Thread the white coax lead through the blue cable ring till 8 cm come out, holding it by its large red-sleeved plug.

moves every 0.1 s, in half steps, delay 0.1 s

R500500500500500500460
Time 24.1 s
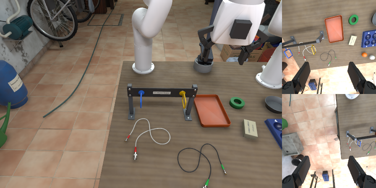C544 R444542387500600500598500480089e522502455 L559569357500600500598500480089e651501412

R508512489500498500460
R521532471500496500460
R538554452500494500460
R548568440500492500460
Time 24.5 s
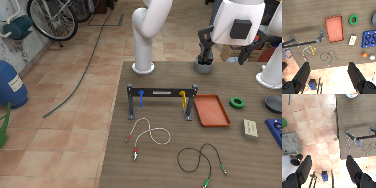C544 R446546384500600500598500482078e522502455 L559569357500600500598500480089e651501412

R552576434500492500460
R553580433500492500500
R553580433498492501500
R553578433498492501500
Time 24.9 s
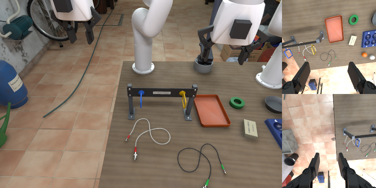C544 R456560371500600501599500487042e522502455 L559569357500600500598500480089e651501412

R553580431498492501500
R552580434500492500500
R552580434498490501500
R552580434498490501500
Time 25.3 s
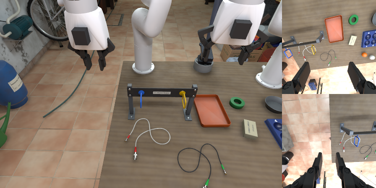C544 R467577357500600501600500493034e516501451 L559569357500600500598500480089e651501412

R552584434498492501500
R552584434498492501500
R551584436497492499500
R551584436497492499500
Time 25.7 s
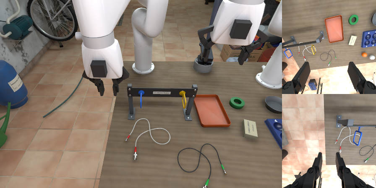C544 R476591346500600501600500498034e508500445 L559569357500600500598500480089e651501412

R545580439498492501500
R543578443498492501500e438520435
R539580444498494501500e475524428
R538584447498494501500e507526420
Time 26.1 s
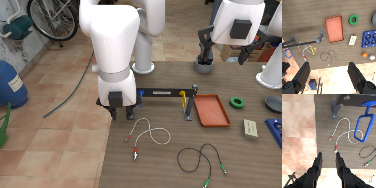C544 R486608334500600500600500504034e492504431 L559569357500600500598500480089e651501412

R537590450498494501500e517530418
R533588454498494501500e518532424
R524580463499496503500e514532435
R514566475e509526451
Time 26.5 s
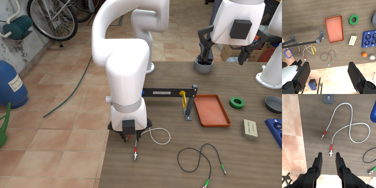C544 R492623326501600501600499507034e494508419 L559569357500600500598500480089e651501412

R508548485e506520468
R500526496
R498508496
R499502498498498501500
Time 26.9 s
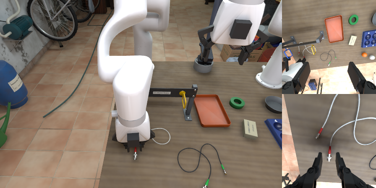C544 R494631324500600501600500507034e495513412 L559569357500600500598500480089e651501412

R500500500
hold
hold
hold
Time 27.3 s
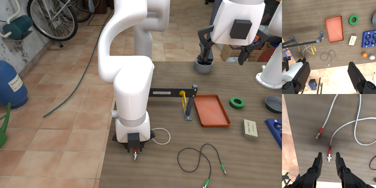C544 R494631323500600500600500508034e496512412 L559569357500600500598500480089e651501412

R499512507
R501526515
R502534517
R504530512
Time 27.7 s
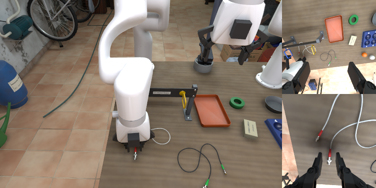C544 R494635326500600500600500508034e495513411 L559569357500600500598500480089e651501412

R502518504
R500514504
hold
R499502498
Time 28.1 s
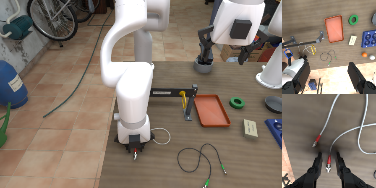C544 R494638326500600500600500508034e495514410 L559569357500600500598500480089e651501412

hold
hold
R500500500500500500466 L500500500500500500460
L500500500500500500460
L500500500500500500460
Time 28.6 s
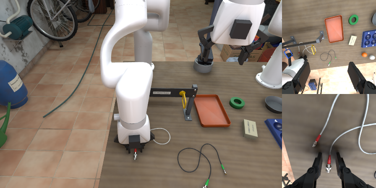C544 R494638326500600500600500508033e495514410 L559569357500600500598500480087e651501412

L500500500500500500460
L500500500500500500460
L500500500500500500460
L500500500500500500466
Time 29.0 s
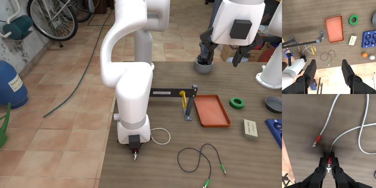C544 R494638326500600500600500508008e495514410 L559569357500600500598500480059e651501412

hold
hold
hold
hold
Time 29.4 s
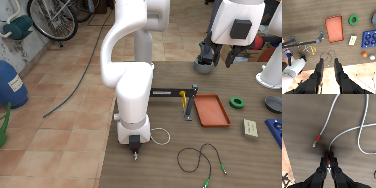C544 R494638326500600500600500508006e495514410 L559569357500600500598500480025e651501412

hold
R498492501499496498500 L495504498504494498500
R498476501499486498500 L486510498508482498500
R495458503497474499500 L475518495516468496500
R495448507496464497500 L463522494522456495500
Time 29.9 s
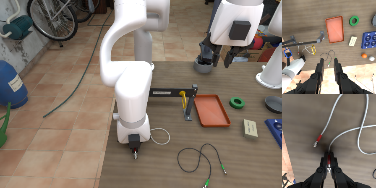C544 R494635326501600499599500514006e495512412 L558571357501600503599499487025e647502409

R485448514496460497500 L458526492527450495500
R482452518496458496500 L454530494528448497500
R482456518493456495500 L453528492527446500500
R480462523492458493500 L453530492528446502500
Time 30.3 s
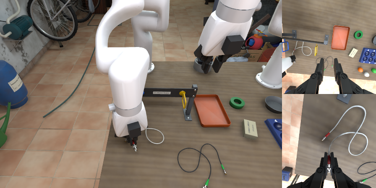C544 R492626328502600497593499536006e494509418 L551575356500598518599497515025e640506403

R476466523492458493500 L454530494528446506500
R476468523493458490500 L452530493527446509500
R473472527495458489500 L453530495526446512500
R474474529494458487500 L451530496524446512500
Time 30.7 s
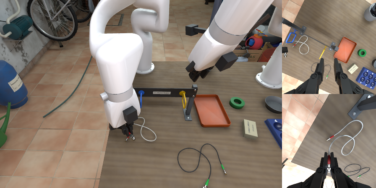C544 R488620333508599493579498561006e494505426 L542580354489594533588494548025e635510396

R479474529495458489500 L453530495522444516500
R481480530495458489500 L449532497520444517500
R486480530496458488500 L450532498519446520500
R489482532496458488500 L450532498520446521500
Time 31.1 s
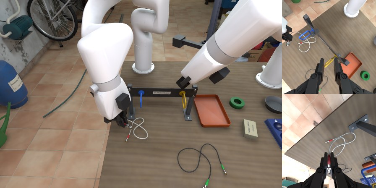C544 R483614339518598493557495582006e494503433 L531587353465585539562490578025e634511395

R497482533498458487500 L450534498516446523500
R499484534498458487500 L449536497514444524500
R505488536500458487500 L449536501512444523500
R511488535501456488500 L448538504510444524500
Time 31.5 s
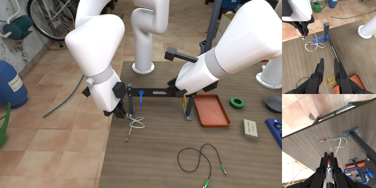C544 R482611345527596498531493595006e495502436 L521593353441574531534487593025e634511396

R517492534502460490500 L451540505505448524500
R517494529501466493500 L459538507504454521500
R517498525501474493500 L468532507501464515500e477512503
R514500520502480495500 L476524510501474511500e478510505
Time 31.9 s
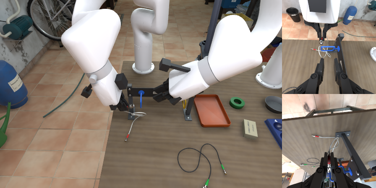C544 R485610352533594506506492599006e496502437 L513600353424563513504485599025e631512396

R510500511503488496500 L484516508499484507500
hold
L499504503498496501500
L499500503
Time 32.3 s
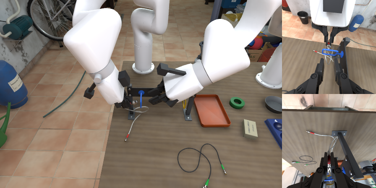C544 R486610353534594509499491600006e496502437 L510603354420560506495484599025e628513396

hold
hold
hold
hold
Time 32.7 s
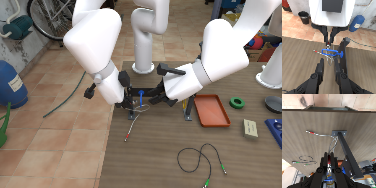C544 R486610353534594509499491600006e496502437 L510603354420560505494485599025e628513396

hold
hold
hold
hold
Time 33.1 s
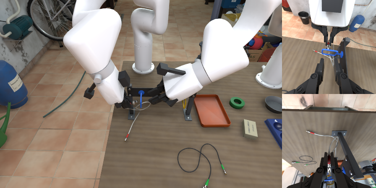C544 R486610353534594509499491600006e496502437 L510603354420560505494485599025e628513396

hold
hold
hold
hold
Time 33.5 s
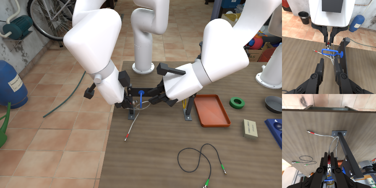C544 R486610353534594509499491600006e496502437 L510603354420560505494485599025e628513396

hold
hold
hold
hold
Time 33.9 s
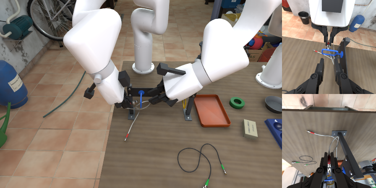C544 R486610353534594509499491600006e496502437 L510603354420560505494485599025e628513396

hold
hold
hold
hold
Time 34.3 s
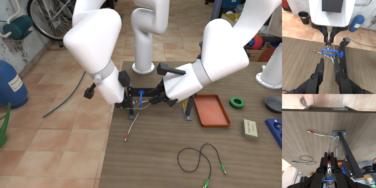C544 R486610353534594509499491600006e496502437 L510603354420560505494485599025e628513396

hold
hold
hold
hold
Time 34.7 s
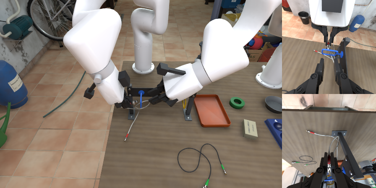C544 R486610353534594509499491600006e496502437 L510603354420560505494485599025e628513396

hold
hold
hold
R511496504 L496502500
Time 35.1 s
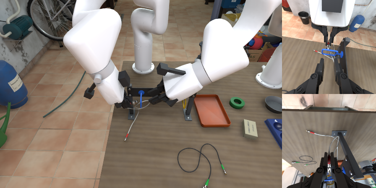C544 R486610353534594509499491600006e496502437 L510603354420560505494485599025e628513396

R521494505500498500500 L489506501
R531492504 L483508502
R530492503 L483508502
R526492503 L485506501
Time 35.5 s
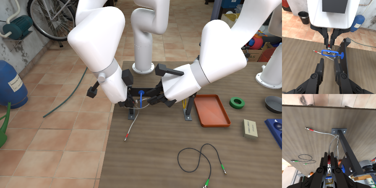C544 R490609354534594510498491600006e498501439 L508604354420560505495485599025e626515395

R522490500 L489506501
R518494500 L489506501
R513494500
L496502500500502500500
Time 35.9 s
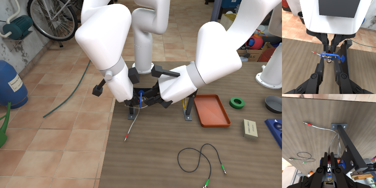C544 R494608354534594509498491600006e499501440 L506605354420560505495485599025e625516395

hold
hold
hold
hold
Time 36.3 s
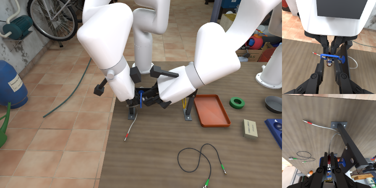C544 R495607354534594510498491600006e499501440 L505605354420560506495485599025e625516394

hold
hold
hold
L500500500500500500475
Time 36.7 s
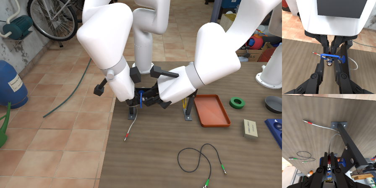C544 R495607354534594510498491600006e499501440 L505605354420560506495485599025e625516394

hold
hold
hold
hold
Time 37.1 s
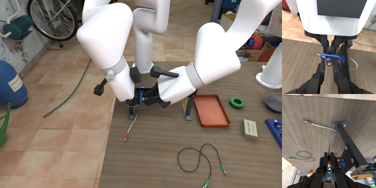C544 R495607354534594509498491600006e499501440 L505605355420560506495485599014e625516394

hold
hold
hold
hold
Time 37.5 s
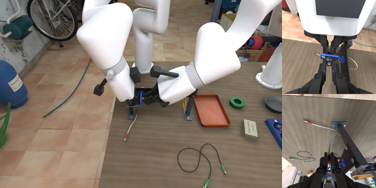C544 R495607354534594509498491600006e499501440 L505605354420560506495485599013e625516394

hold
R500500500500500500512
hold
hold
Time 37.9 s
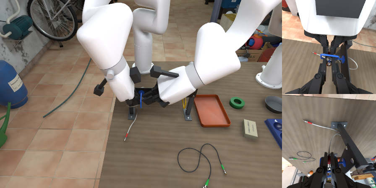C544 R495607354534594509498491600008e499501440 L505605354420560506495485599013e625516394

hold
hold
hold
R495494498 L508496498
R482482496 L526492494500502500500
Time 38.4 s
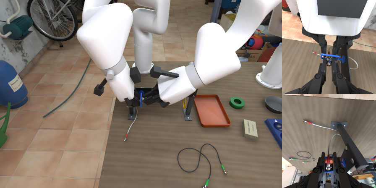C544 R495607354534594509498491600018e499501440 L505605354420560506495485599013e625516394

R465466488 L543486478498506501500
R452454484 L554486460496516500500
R451450482 L551488441494526501500
R453454486 L542492432492536502500
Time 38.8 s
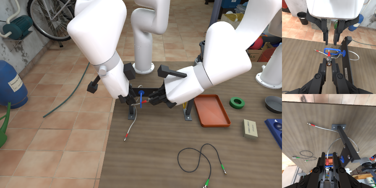C544 R490602353534594509498491600018e498501440 L512603351420560508499486599013e629514395

R462464488 L530498431492540502500
R473474491 L519510432491542505500
R481484494 L517528440493540504500
L513554455493538504500
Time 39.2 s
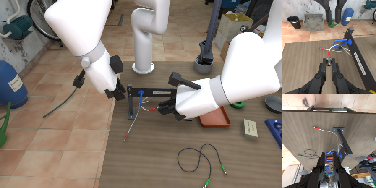C544 R482594350534594509498491600018e496501439 L518603337424560525527493596013e630518384

L511572472494534505500
R500500500 L507584487496530504500
L506588499497522504500
L503588510496518502500
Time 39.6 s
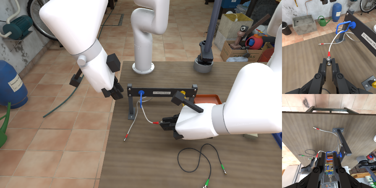C544 R481594350534594509498491600018e496501438 L520616333429559539547497588013e626529375

L503584514496514502500
L503568514496510502500
L501548511
L499532507498504501500
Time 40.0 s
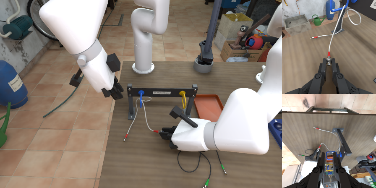C544 R481593350534594509498491600018e496501438 L521630335432559544554499584013e624536371

L500522504
L501510502
hold
hold
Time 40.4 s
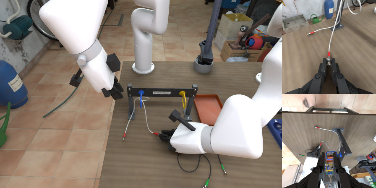C544 R481593350534594509498491600018e496501438 L520634336433559545556500583013e623538370

hold
hold
hold
R500500500498500501526 L500500500500500500532
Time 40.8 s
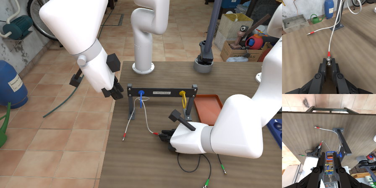C544 R481593350534594509498491600018e496501438 L520635336433559545556500583013e623538370

hold
hold
hold
hold
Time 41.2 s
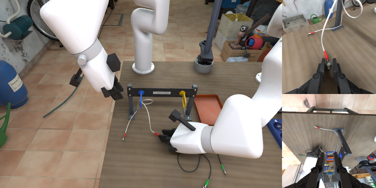C544 R481593350534594509498491600026e496501439 L520635336433559545556500583022e623538370

hold
hold
hold
L502500499
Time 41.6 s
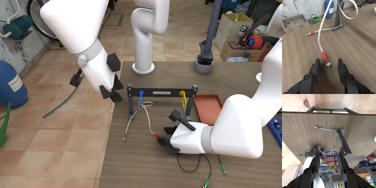C544 R481594350534594509498491600044e496501439 L520635336433559545556500583045e623538370

hold
L506494495
L515482486
L524466472
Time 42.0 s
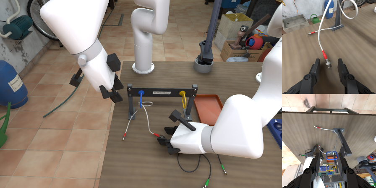C544 R481594350534594509498491600044e496501439 L521634336433559545556500583045e623538370

L533450463
L533440463
L528440470e516474510
L521450476
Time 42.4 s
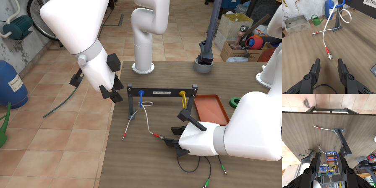C544 R481594350534594509498491600044e496501439 L526626330432559545555501583045e627533370

L513464487
L508474489
L506488490
hold
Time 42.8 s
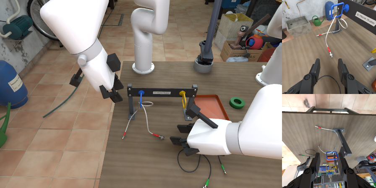C544 R481594350534594509498491600044e496501439 L530618326433559545555500583045e629530371

L498498501
hold
hold
hold
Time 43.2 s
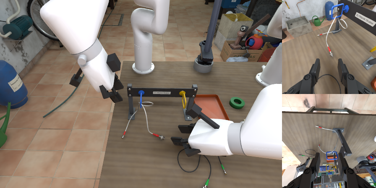C544 R481594350534594509498491600044e496501439 L530618326433559545556500583045e629530371

hold
hold
hold
hold
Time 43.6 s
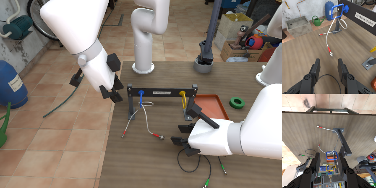C544 R481593350534594509498491600044e496501439 L530618326433559545556500583045e629530371

hold
hold
hold
hold
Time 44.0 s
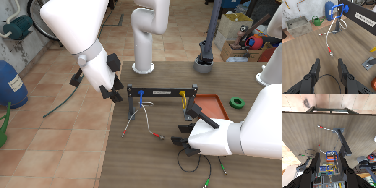C544 R481593350534594509498491600044e496501439 L530618326433559545556500583045e629530371

hold
hold
hold
hold
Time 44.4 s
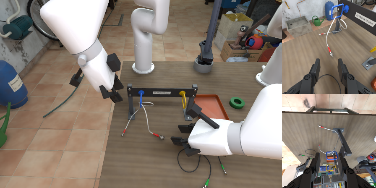C544 R481593350534594509498491600044e496501439 L530618326433559545556500583045e629530371

hold
hold
hold
hold
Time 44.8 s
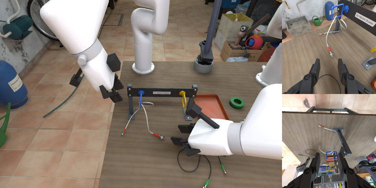C544 R481594350534594509498491600044e496501439 L530618326433559545556500583045e629530371

hold
hold
hold
hold
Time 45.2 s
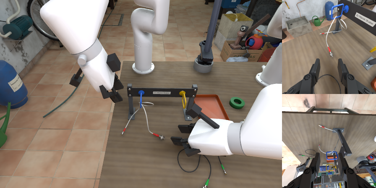C544 R481593350534594509498491600044e496501439 L530618326433559545556500583045e629530371

hold
hold
hold
hold
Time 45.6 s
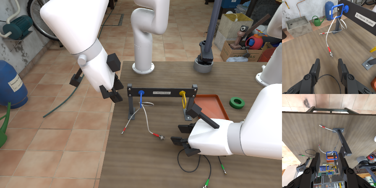C544 R481593350534594509498491600044e496501439 L530618326433559545556500583045e629530371

hold
hold
hold
hold
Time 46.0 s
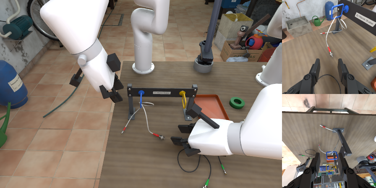C544 R481593350534594509498491600044e496501439 L530618326433559545556500583045e629530371

hold
hold
hold
hold
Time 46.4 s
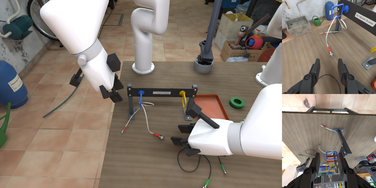C544 R481593350534594509498491600044e496501439 L530618326433559545556500583045e629530371

hold
hold
hold
hold
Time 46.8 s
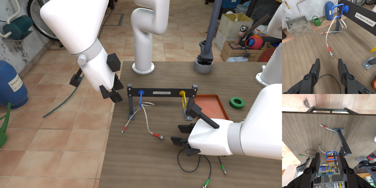C544 R481593350534594509498491600044e496501439 L530618326433559545556500583045e629530371

done
